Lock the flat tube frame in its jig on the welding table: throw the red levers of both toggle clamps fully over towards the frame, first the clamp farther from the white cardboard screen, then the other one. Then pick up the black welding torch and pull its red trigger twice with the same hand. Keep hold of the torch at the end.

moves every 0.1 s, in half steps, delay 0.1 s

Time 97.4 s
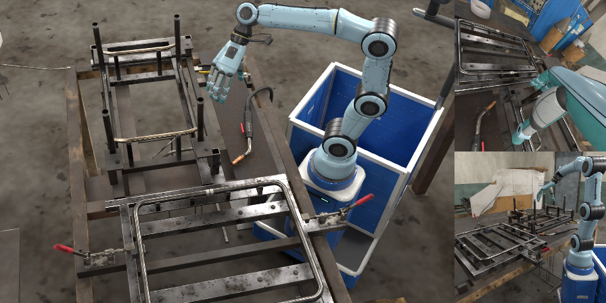C549 R516826604500600500448500415114t518487647i525624648m505625649r485625645l467623622e632766601

hold
Rt508504502i500504499m500501500
Rt544531501i502518492m500511498r500505499l500501500
Rt568567484i504534480m500527495r498514495l497505497
Rt560597460i506540471m500541486r496535482l492512492
Rt513603444i505528476m501543476r495535480l488519484
Rt479574456m501523484r496529479l489520481
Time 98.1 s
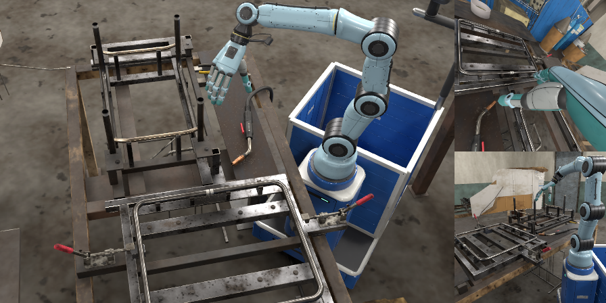C549 R516826604500600500448500415075t595568622i530660628m505661640r482651634l461631617e632766601

Rt476534480i501506493m500515486r498511491l495507492
Rt487509497i500501499m500505495l498503497
Rt499500500i499480510m500490507r500493505l500498502
Rt503497502i497452512m500457520r502472515l501488508
Rt504495503i497438502m500433513r504445513l505464514
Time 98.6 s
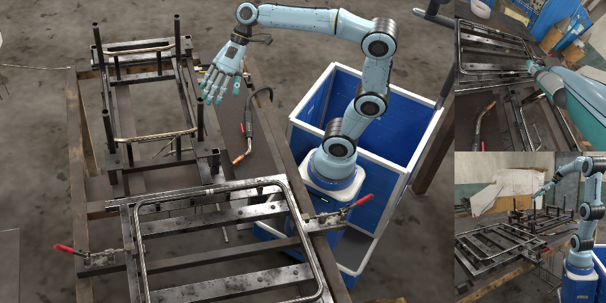C549 R516826604500600500448500415015t571620591i530642634m505664635r480658628l454640608e632766601

Rt505494504i498454491m501438498r504441503l507449505
Rt504497501i499478491m501464491r502457493l506457496
Rm500487494r501481493l503477493
Rt501499500m500496497r500493496
Rt500499501r500497497l501495497
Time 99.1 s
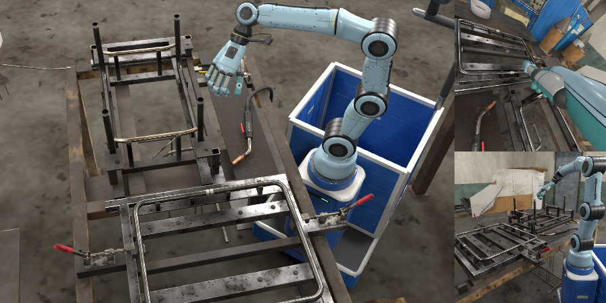C549 R516826604500600500448500415000t577615594i527596625m506601633r484596629l461585611e632766601

R506500495m500499499l501497497
R515498489500502500500
R535494471499504502500
R558492452498508503500
R575492428497510505500
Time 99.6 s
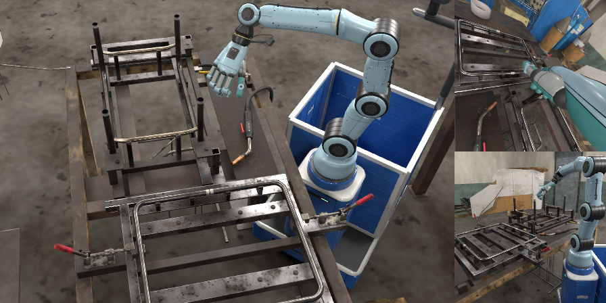C549 R519826601500600500447500416000t576614595i527596625m506600632r484594626l462582608e638766600

R586498409497512505500
R587506392495514507500
R584514383494516508500
R578518377492518509500
R575522374492518509500
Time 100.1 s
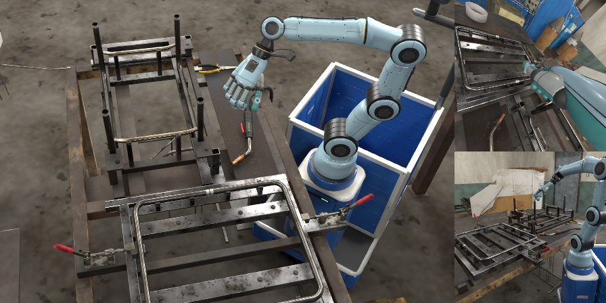C549 R535827579495600498438495422000t576614595i527596625m506600632r484594626l462582608e662772602

R573524378492518509500
R568524382493516507500
R566522388493516507500
R566520395493514507500
R566520402493514507500
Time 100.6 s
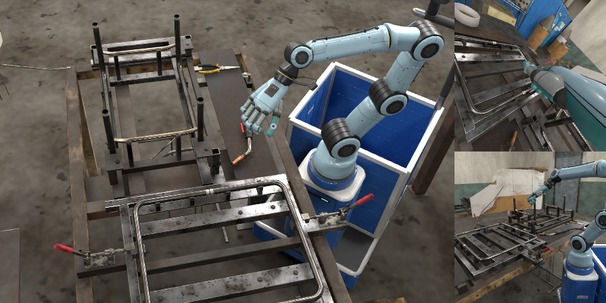C549 R548832556490599496429490430000t576614595i527596625m506600632r484594626l462582608e673777622

R569520412493514507500
R572522418493514507500
R575520423493512507500
R577522432493512507500
R581520439492512504500
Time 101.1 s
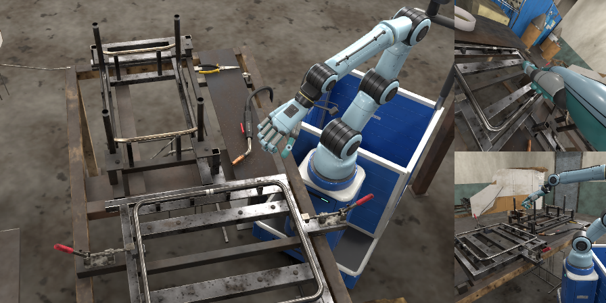C549 R560836541486599494424485437000t576614595i527596625m506600632r484594626l462582608e664780646

R584522446492512504500
R586522450494512505500
R589522457494512505500
R590522462494514505500
R593522467494514505500
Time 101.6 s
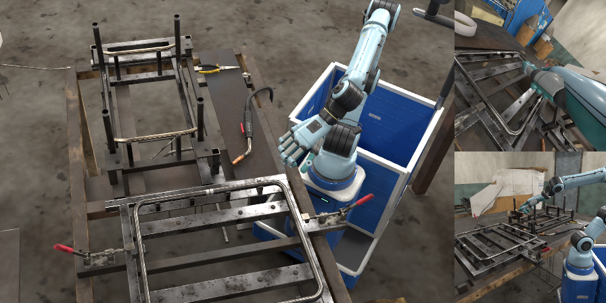C549 R576840531481598492420480444000t576614595i527596625m506600632r484594626l462582608e640782659

R595524471494514505500
R601524478495514504500
R605526483495514504500
R611528487496514502500
R619530493498514503500
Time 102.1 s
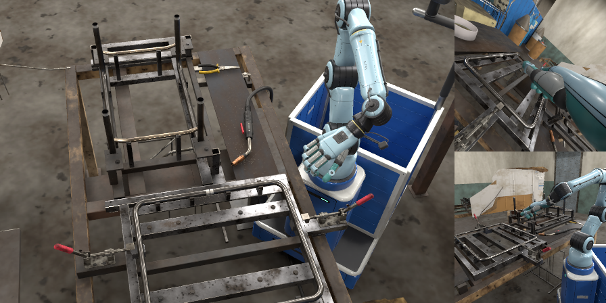C549 R595845525475596490416473453000t576614595i527596625m506600632r484594626l462582608e615780653

R629532497498516503500
R635534502498516503500
R641536503498516503500
R643536505498518503500
R645538506499518504500
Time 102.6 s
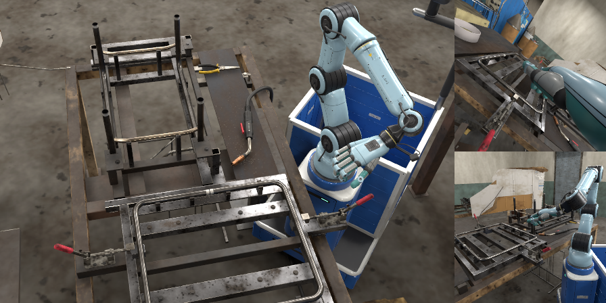C549 R624851524470595489412468464000t576614595i527596625m506600632r484594626l462582608e606774630

R646538507499518504500
R645538506499518504500
R636536504499516504500
R620532506500514503500
R593524504499512502500
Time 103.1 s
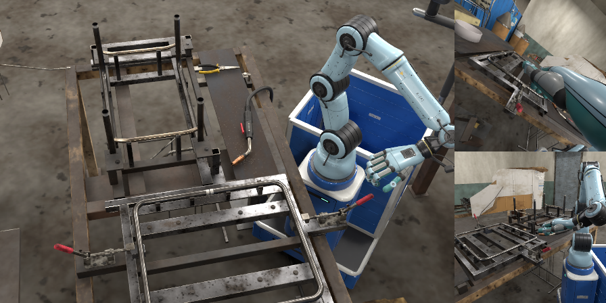C549 R651858524464593490411462475000t576614595i527596625m506600632r484594626l462582608e622771606

R564518503
hold
R514506500
hold
hold
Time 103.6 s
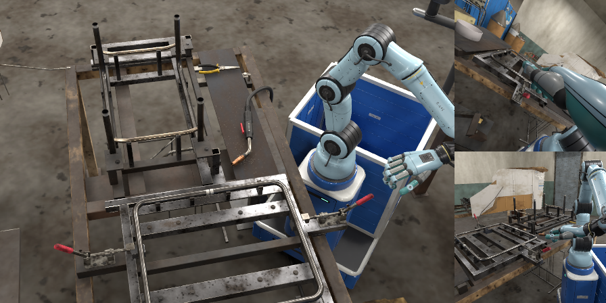C549 R659860524463592490410462478000t576614595i527596625m506600632r484594626l462582608e629771600

hold
R502512501
R500528503502500501500
R500556503500500503500
R500582503499500504500
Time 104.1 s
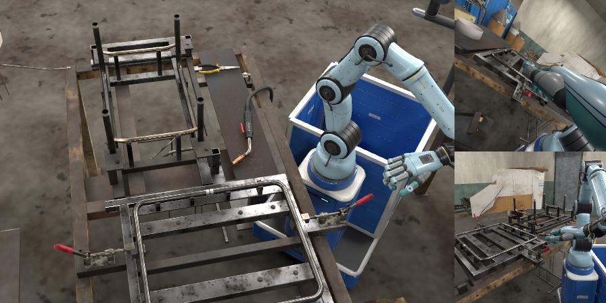C549 R659864525463593491410462478000t576614595i527596625m506600632r484594626l462582608e630771599

R500602503498500506500
R498610503498500506500
R486596500498500506500
R471572497
R452526488
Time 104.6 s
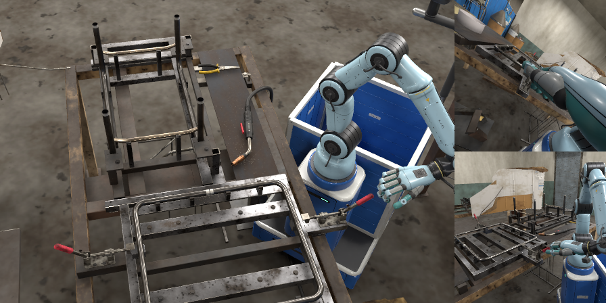C549 R657882524459591490412458479000t576614595i527596625m506600632r484594626l462582608e639775592

R439484487
R428454481
R422446480
R416452478
R411460477m500501501
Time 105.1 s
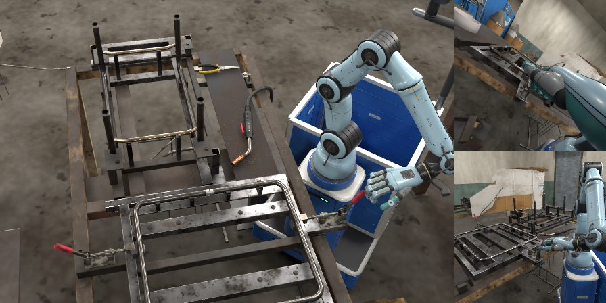C549 R644877521459591490412458479000t576614595i527596625m506599632r484594626l462582608e630773599

R407470476
R402482476
R402496476m500501500
R405506475
R409514476m500502500
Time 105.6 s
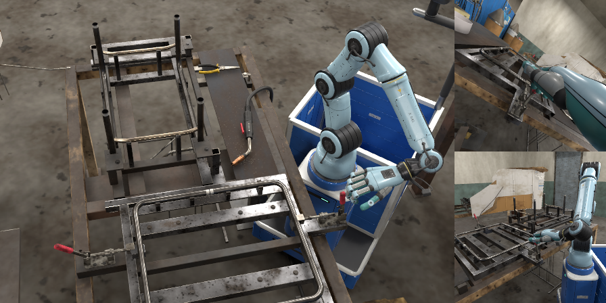C549 R623874516460591491411459479000t576614595i527596625m506600632r484594626l462582608e623772607

R416520478
R425526482
R435530484m500501500
R448530488
R461526490
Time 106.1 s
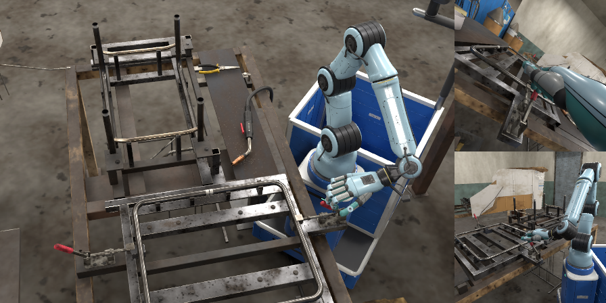C549 R610878513460591491412459479000t576614595i527596625m506601632r484594626l462582608e623773608

R475520494
hold
Rm500501501
hold
Rm500503503
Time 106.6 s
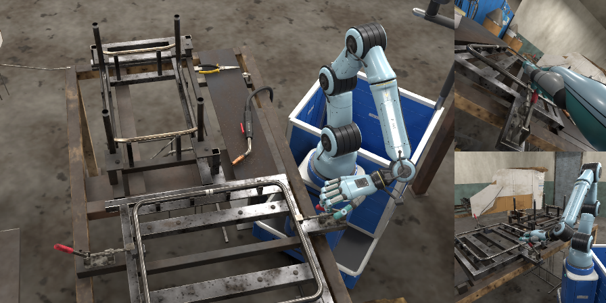C549 R607880513458590490412457479000t576614595i527596625m506598630r484594626l462582608e623774607

hold
R497504500
R494494498m500504504
R488480496
R479452495m500505504
R469428493m501504503
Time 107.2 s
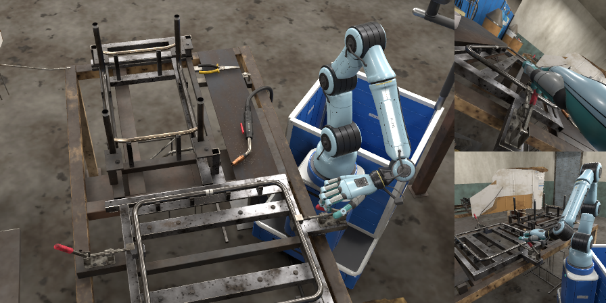C549 R606877512459591490412457479000t576614595i527596625m506602634r484594626l462582608e623773609

R449414486m501500500
R426416480m500498498
R402436473499500502500
R382454469499502504500
R369474465498502506500m500499499
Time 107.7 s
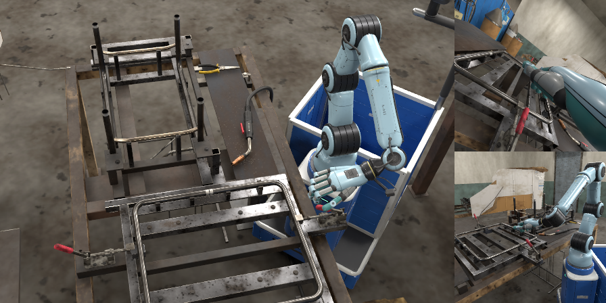C549 R591863508460591491412458479000t576614595i527596625m506601633r484594626l462582608e622772619

R361486464498502506500
R358494462498502506500
R357496464e517492451
R355498463498502506500
R355496463
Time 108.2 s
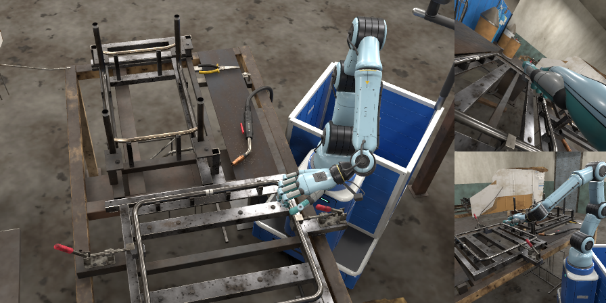C549 R560861501458590491412457480000t576614595i527596625m506600632r484594626l462582608e626771612

R357498461497502505500
R357498461497502505500
R357498461497502508500
R355498463
R355500463498502506500
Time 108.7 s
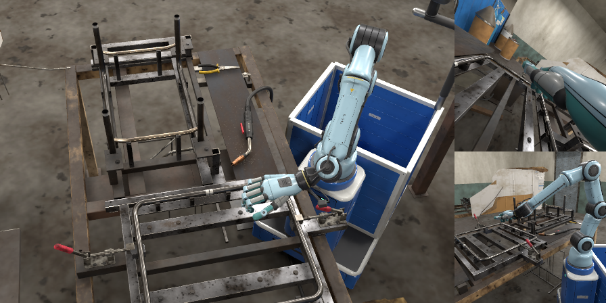C549 R535860495456589491413455481000t576614595i527596625m506600632r484594626l462582608e623771598

R355500463498502506500
R357500461
R355500460498502506500
R355500460497502505500
R355500460497502505500
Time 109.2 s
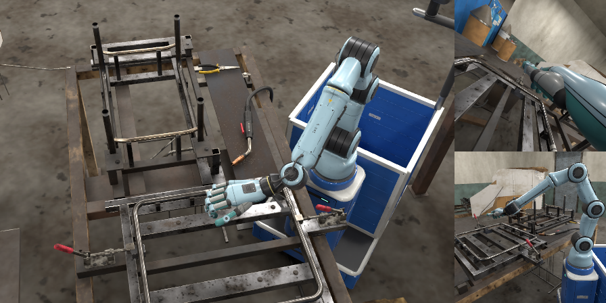C549 R506860488454588491414453482000t576614595i527596625m506600632r484594626l462582608e611774583

R357498461497502505500
R357498461498502506500
R357498461498502506500
R356500458498502506500
R356500458
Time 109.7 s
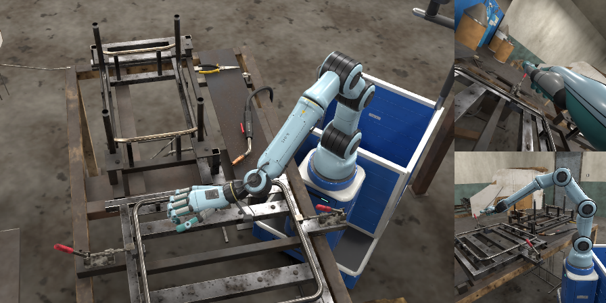C549 R477859481452587491414451484000t576614595i527596625m506600632r484594626l462582608e596780570

R356500458498502506500
R355500460
R357500461498502506500
R357500461
R356500458497502505500
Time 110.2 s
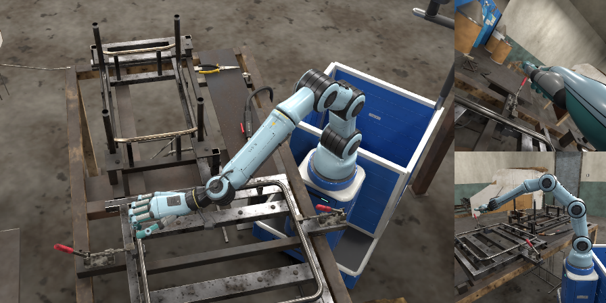C549 R449859474450586492415449485000t576614595i527596625m506600632r484594626l462582608e577789558

R356500458497502505500
R356500458
R356500458498502506500
R358500459
R365500460
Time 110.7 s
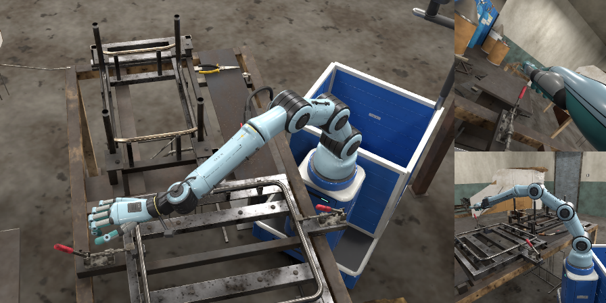C549 R418858467448585492416447486000t576614595i527596625m506600632r484594626l462582608e557804548

R377500463497502505500
R403502471
R433502478
R461502485
hold
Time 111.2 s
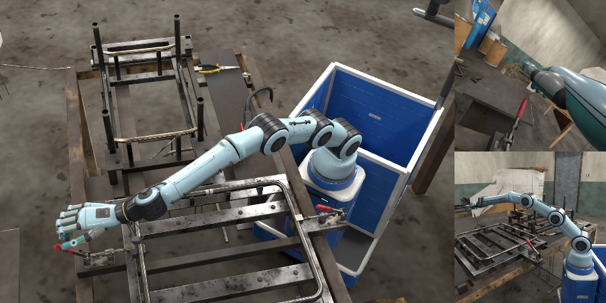C549 R402858463447584492417446487000t576614595i527596625m506600632r484594626l462582608e544820541

hold
R497500498
hold
hold
R490506498500500503500
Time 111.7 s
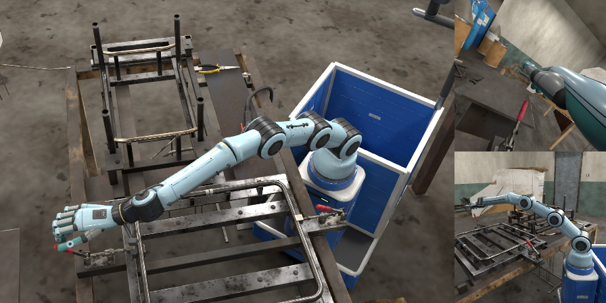C549 R401859462446584492417446488000t576614595i527596625m506600632r484594626l462582608e543821541

R476518496499500504500
R452538491499500509500
R433556488498500513500
R427578486497500515500
R436594487497500515500
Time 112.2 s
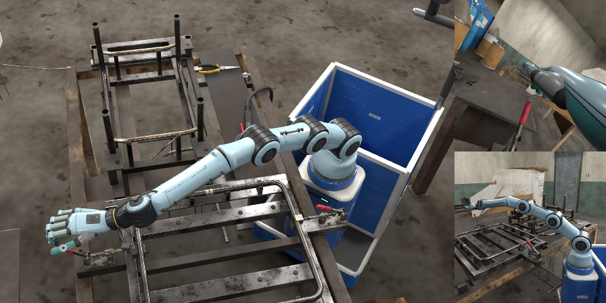C549 R392866461442581491420441488000t576614595i527596625m506600632r484594626l462582608e537833538

R464600492e475572487
R497594500
R534556507
R560514515500500500500
R577472519501500496500
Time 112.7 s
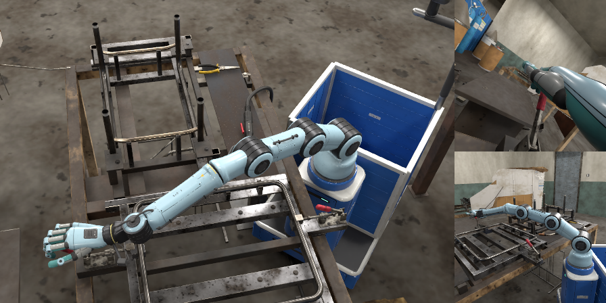C549 R393880461438578491423437488000t576614595i527596625m506601632r484594626l462582608e536838538

R583452521501500491500
R589454523503500485500
R593462524504500483500
R597470526504500481500m500497500
R598482527504500481500
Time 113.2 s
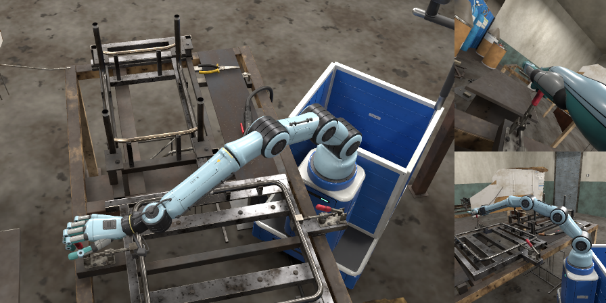C549 R410872465445583491418445487000t576614595i527596625m506601633r484594626l462582608e548818543

R599498525504500481500
R597512526504500481500m499498499
R589522523504502481500
R576532521504502481500
R563538517504500483500
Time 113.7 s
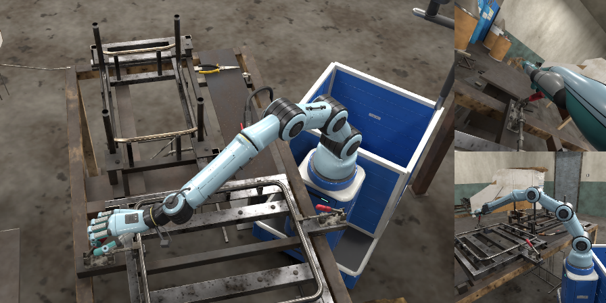C549 R428875469456589493412455487000t576614595i527596625m505604633r484594626l462582608e559805548

R555542516503500485500m500496499
R547546513503500485500m500491498
R536546511
R524538507502502490500m499482498
Rm499480497
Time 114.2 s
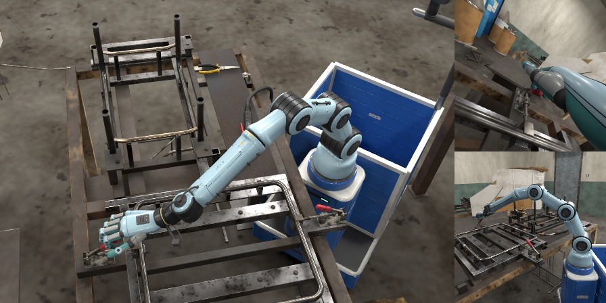C549 R436881471461592494409461486000t576614595i527596625m506604632r484594626l462582608e562802550

R506514502
Rm500491499
hold
Rm500491500
R503510500
R506502502
R510486502m500490500
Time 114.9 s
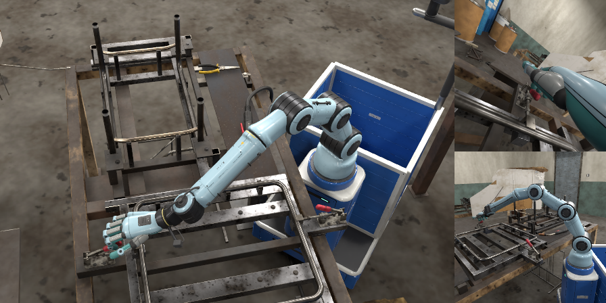C549 R436881471462593494409462486000t576614595i527596625m505602632r484594626l462582608e562801550

R518458505
R528430509
R544410521
R560402532m500505500
R578414549502498494500m500507500
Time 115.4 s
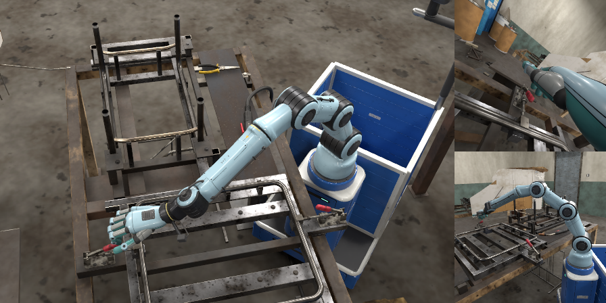C549 R442870473463593494408462486000t576614595i527596625m505592632r484594626l462582608e569794554

R590426563504496488500m500507500
R599436574503496485500
R605444580504496483500
R610448584504496483500
R611452585504494483500
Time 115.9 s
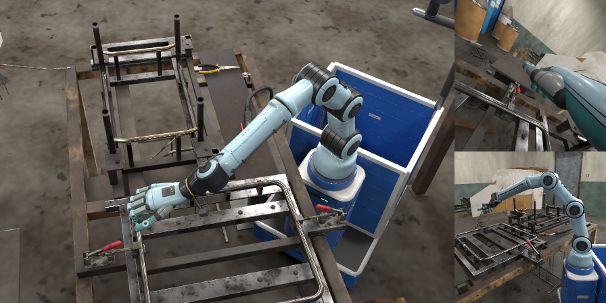C549 R463856487470595495406470484000t576614595i527596625m505600632r484594626l462582608e586779569

R613454586504494483500
R610454587504494483500
R610454587504496483500
R609454588505496482500
R610458591505496482500
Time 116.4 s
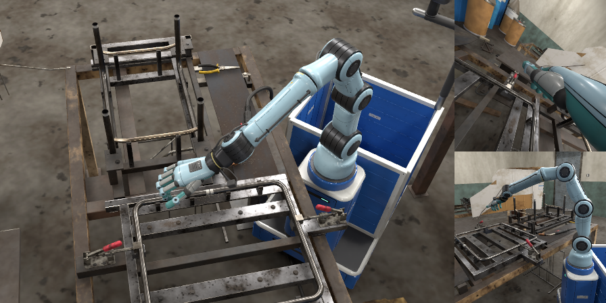C549 R483848502479598495404478480000t576614595i527596625m505600632r484594626l462582608e604769586

R606462596505496482500
R603466601505494482500
R599472606505494482500
R594478610505494482500
R590484616505494482500
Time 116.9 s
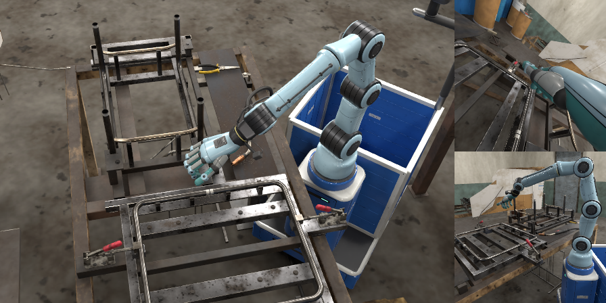C549 R504841521490599498403490476000t576614595i527596625m505600632r484594626l462582608e624766602

R584494622504494483500
R577500627505494486500
R569508631
R563514634503496492500
R554524635502496497500
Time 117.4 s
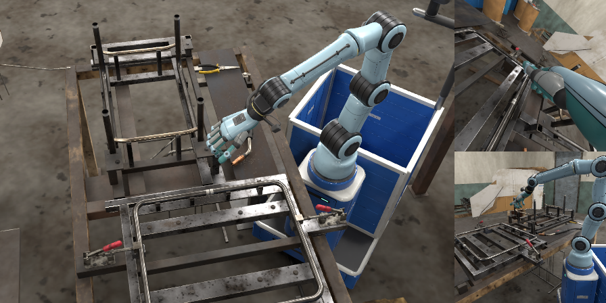C549 R521841545498600499404498473000t576614595i527596625m505600632r484594626l462582608e644767615

R548530638502494497500
R541536638
R533542638503496500500
R526548638503496500500
R521552639503496500500
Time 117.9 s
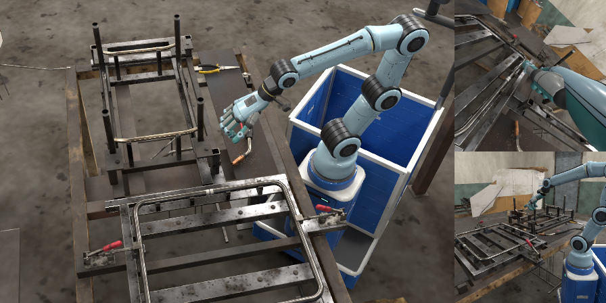C549 R530848572500600499405500469000t576614595i527596625m505600632r484594626l462582608e663772612

R513556638502496501500
R511558639502496501500
R506560638503496500500e476492415
R506560638503496500500
R506562638503496500500
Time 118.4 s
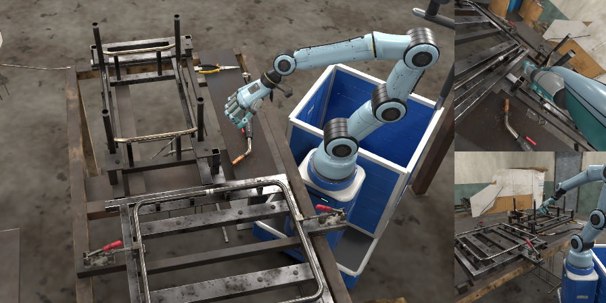C549 R534859598500600499406499466000t576614595i527596625m505600632r484594626l462582608e664773596

R506562638503496500500
R506562638503496500500
R506562638503496500500
R506560631
R507554619503496500500
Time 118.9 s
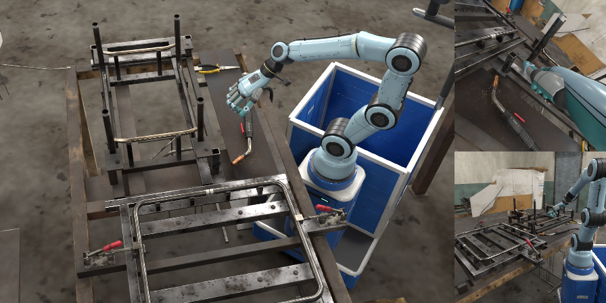C549 R535870625499600499407499464000t576614595i527596625m505600632r484594626l462582608e646770590

R505542594
R505532567
R501518540
hold
hold
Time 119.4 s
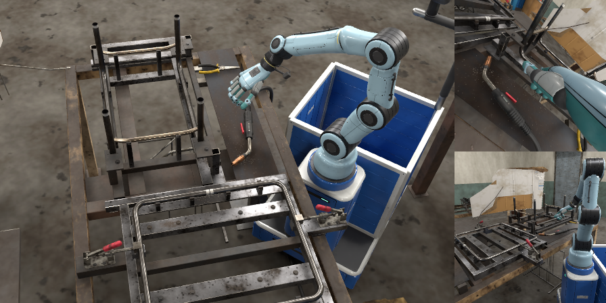C549 R537878641499600499407499462000t576614595i527596625m505600632r484594626l462582608e636769594

hold
hold
hold
Rt509490507i500502507m500501502
Rt514456529i499511519m500506507r500504505l501502503
Rt493420547i498522522m500511511r501514513l502512513
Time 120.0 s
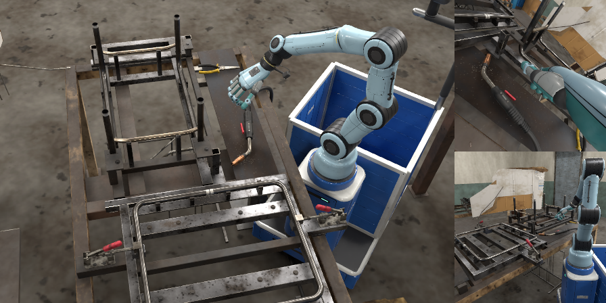C549 R537878641500600500407500462000t586601605i527600634m505602635r484595627l462582609e636769594

Rt448397546i498527513m499519514r501524517l503532515
Rt437417525i498511505m499518510r501524512l503538508
Rt451456506i499500501r501513505
Rt480478496i500499500r500505501l502507499
Rt488491497r500503500l501500500
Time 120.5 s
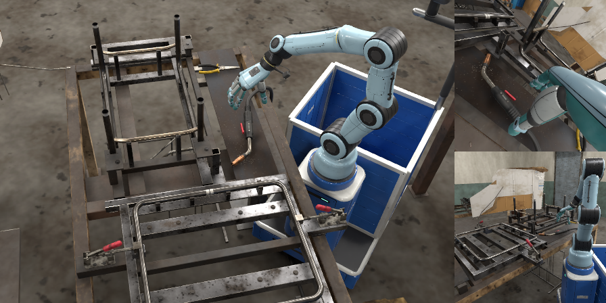C549 R537878641500600500407500462110t525494649i525618650m504624649r485623645l466621623e636769594

Rl501502499
hold
hold
Rt500499500
hold
hold
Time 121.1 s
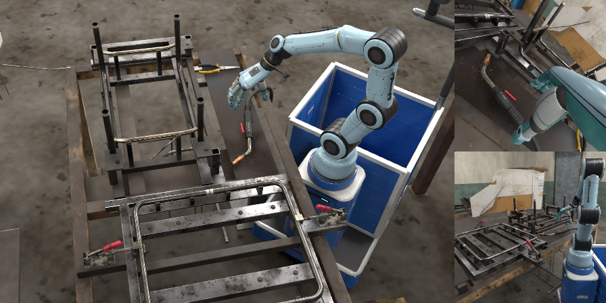C549 R537878641500600500407500462114t518487647i525619650m504625649r485625644l467623622e636769594

R500510500t500506501i500502499m500498500r500498500l500499501
R500522500t500508501i500498499m500495500r500494500l500497502
R500546500m500495500
R500566500m500495500r500495500l500497501
R501582498t500503501i500502500m500499500l500497501
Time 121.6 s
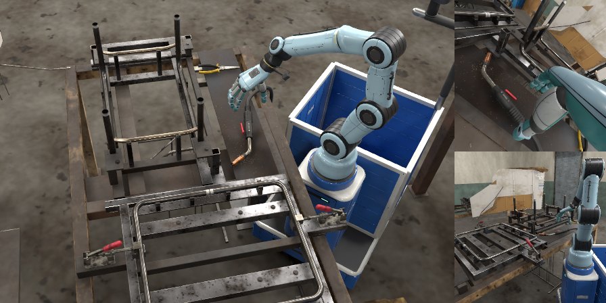C549 R537882641500600500407500462106t518495648i525617649m504620649r485620644l467619624e633769596

R501588498t499500500i500499500m500497500
R503582500i500499500m500498500
R502570501t500499500
R502554501
R500538500
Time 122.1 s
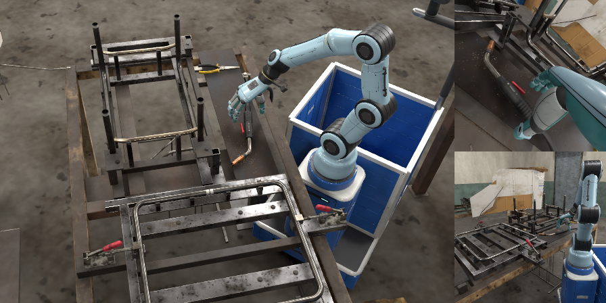C549 R537898641500600500407500462104t518495648i525617649m505617649r485618644l468613627e626771602

R500524500
hold
hold
hold
hold
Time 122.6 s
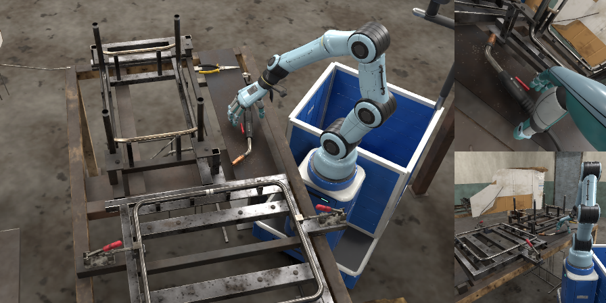C549 R537901641500600500407500462104t518495648i525617649m505617649r485618644l468613627e625772604

Rt500508500i500498501m500492500r500491500l499496502
Rt499519501i502514496m500486500r499485501l494497502
Rt498532502m499490502r497485501l497487504
Rt498531500i502514496m499486499r496485500l498487504
Rt501533496i501514494m500486498r498486499l498486503
Rt504532493i501513493m501486497r500486498l499486502
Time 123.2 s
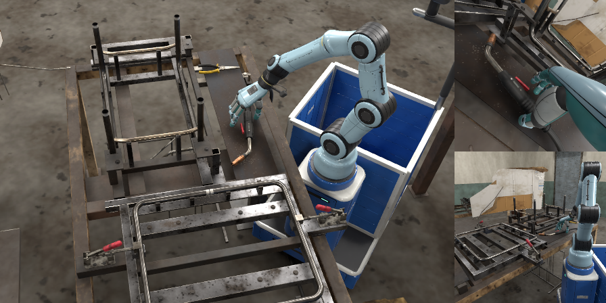C549 R537902641500600500407500462070t516528650i527635644m504596648r481595645l464595633e625772604

Rt504532492i501509495m501486497r502486498l500486501
Rt503531490i501511494m501487496r502487497l501487500
Rt503530488m500487496r502487496l503487500
Rt502530488r501487496l504488499
Rt501530487r501487495l504489498
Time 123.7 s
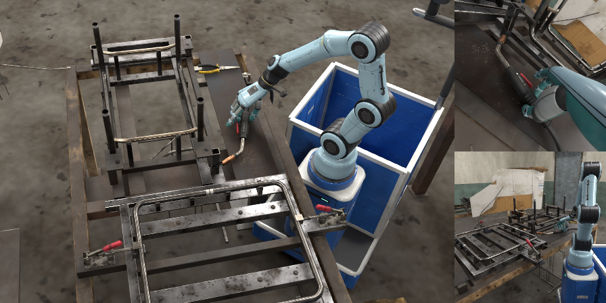C549 R537902641500600500407500462059t519543648i528649636m504591647r483580642l465576634e625772604

Rl502495499
R498498499500500500500t500530487m501488497r502488495l502495499
Rt499531487l503493498
hold
hold
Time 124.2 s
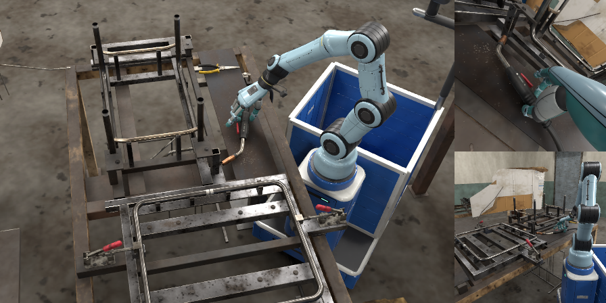C549 R537902641500600500408500461060t518542648i528650635m504590647r483578641l467565632e625772604

Rt502530487l503498499
R498496499l502500500
R500488500500498500500t501531487l501501500
R502476501500496500500
R503456502500490500500t500531487l501501500
R504436505500486500500t499531487l500502501
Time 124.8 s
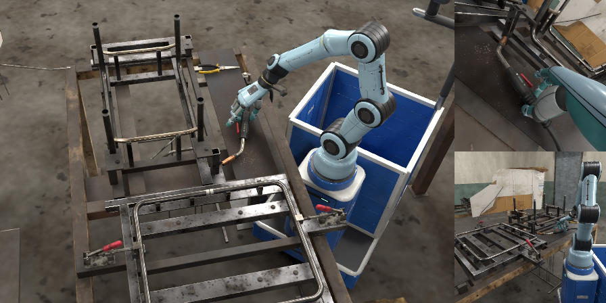C549 R538899641500600500409500459059t519543648i528650635m504590647r483578641l468564631e625771603

R506416509500482500500
R507402515500482500500
R509398518500480500500t500529488
R509394518500482500500t498528488
R507412515500484500500t492526488r501492497
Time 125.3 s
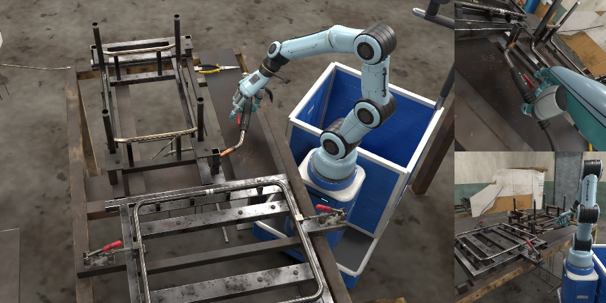C549 R539885643500600500414500449057t525546648i528650635m502591647r483575640l467566632e630769599

R505434511500488500500t487524489
R503460507t486524489
Rt486523489r502492496
hold
hold
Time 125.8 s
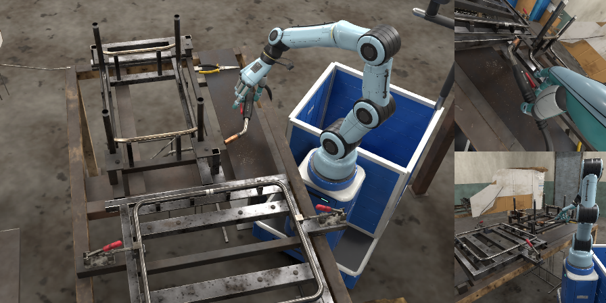C549 R540875645500600500417500444057t523546648i528650635m502591647r483575640l467566632e631769597

hold
hold
hold
hold
hold
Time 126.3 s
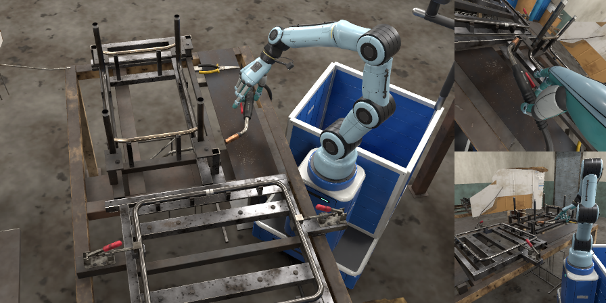C549 R540875645500600500417500444057t523545648i528650635m502591647r483575640l467566632e631769597

Rt494523490i498493504
Rt492523490i498487508
Rt490523489i499487507
Rt487524489i502486507
Ri505486506
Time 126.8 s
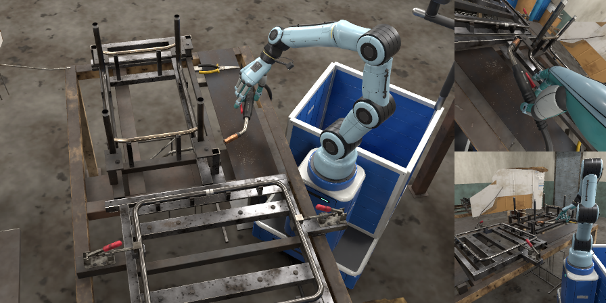C549 R540875645500600500417500444050t524545648i527635644m502591647r483575640l467566632e631769597

Ri505485505
Rt487524489i506485505
Rt488526488i506485504m502488497
Ri505484504
Rt490528487i502485503
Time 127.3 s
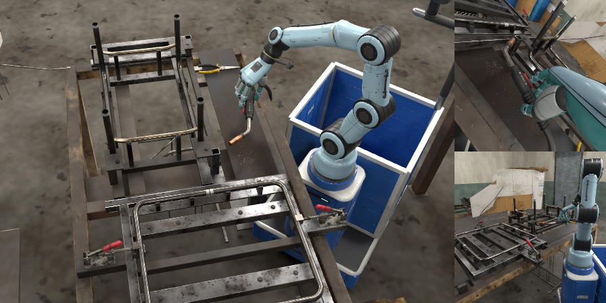C549 R540875645500600500417500444045t521542648i536621649m503589647r483575640l467566632e631769597

Rt490529487i500488503
hold
hold
Rt498529488i503513495
Ri504510496
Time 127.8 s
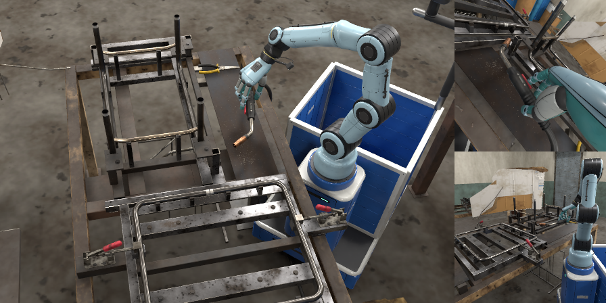C549 R540875645500600499417500444045t520541649i537619649m503589647r483575640l467566632e631769597

Rt496528488i506511495
Rt493527488i508510494
Rt490527489i509512493
Rt488526488i507512492
Rt487526489i501511493
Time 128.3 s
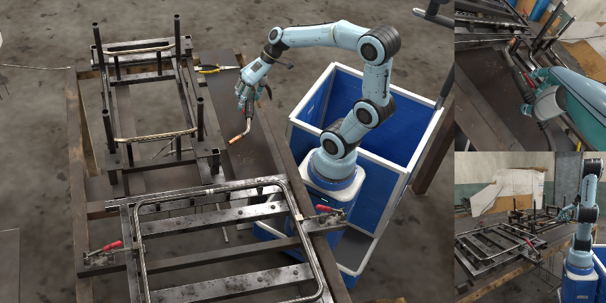C549 R540875645500600500417500444054t523544648i547642639m503590647r483575639l467566632e631769597

hold
hold
Rt495525490i489490507
Rt494525490i489489508
Rt493525490i489488507
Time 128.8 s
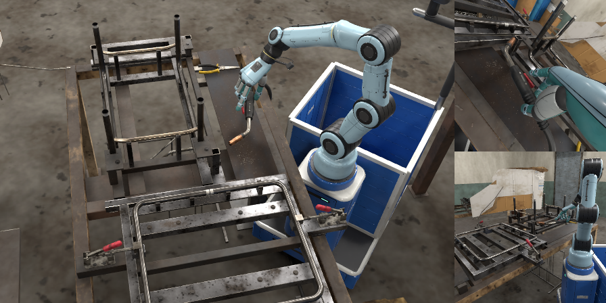C549 R540875645500600500417500444054t522544648i540640641m503590647r483575640l467566632e631769597

Rt490525490i491487506
Rt487525489i496486505
Ri500486505
hold
Rt488526488i502494502
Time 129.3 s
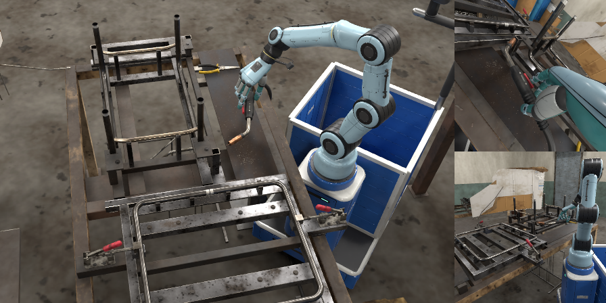C549 R540875645500600500417500444046t522543649i532625648m503590647r483575639l467566632e631769597

Rt488527488i501496501
Ri501497501
hold
hold
hold
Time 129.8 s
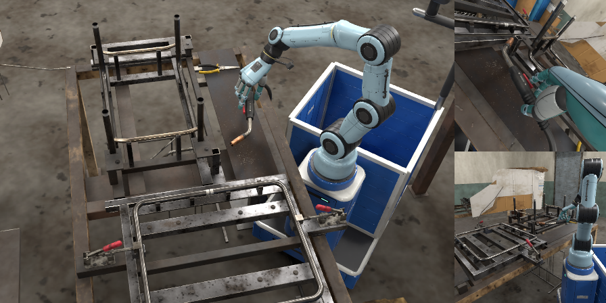C549 R540875645500600500417500444047t521542649i533626648m503589647r483575640l467566632e631769597

Rt496526490i502506497
Ri503506497
Rt495526489i505505497
Rt492525489i505505497
R500494500t489525489i505506496
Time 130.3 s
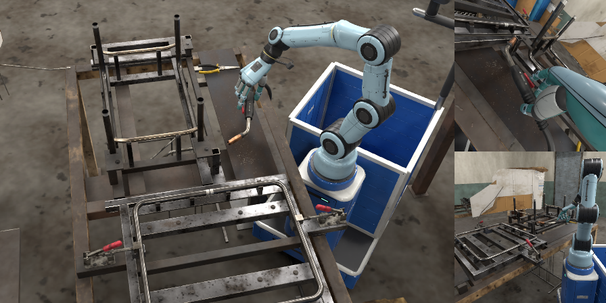C549 R540875645500600500417500444050t523543649i536633644m503590647r484574639l467566632e631769597

Rt486525489i503508495
Ri500511494
hold
hold
hold
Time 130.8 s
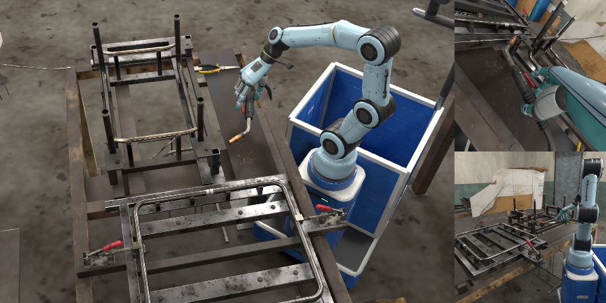C549 R540875645500600500417500444057t522543648i539646637m503590647r483575639l467566632e631769597

hold
hold
hold
hold
hold
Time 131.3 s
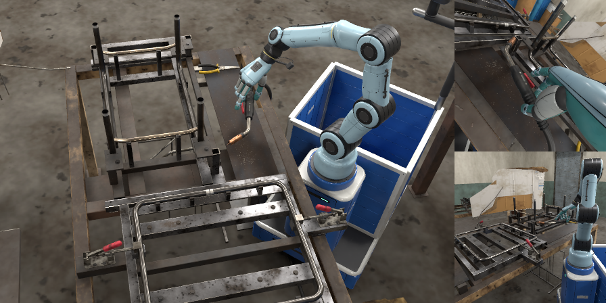C549 R540875645500600500417500444057t522543649i539646637m503590647r483575639l467566632e631769597

hold
hold
hold
hold
hold
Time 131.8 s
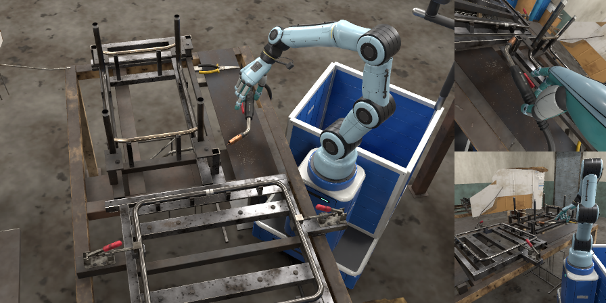C549 R540875645500600500417500444057t522543649i539646637m503590647r483575639l467566632e631769597

hold
hold
hold
hold
hold
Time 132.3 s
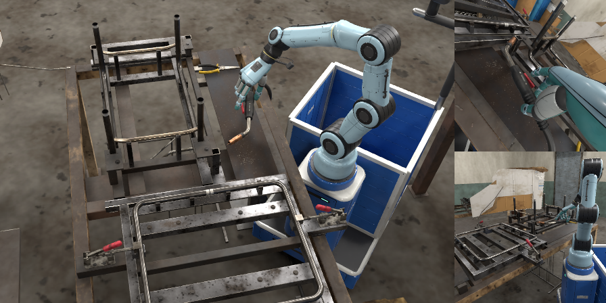C549 R540875645500600500417500444057t522543649i539646637m503590647r483575639l467566632e631769597

done
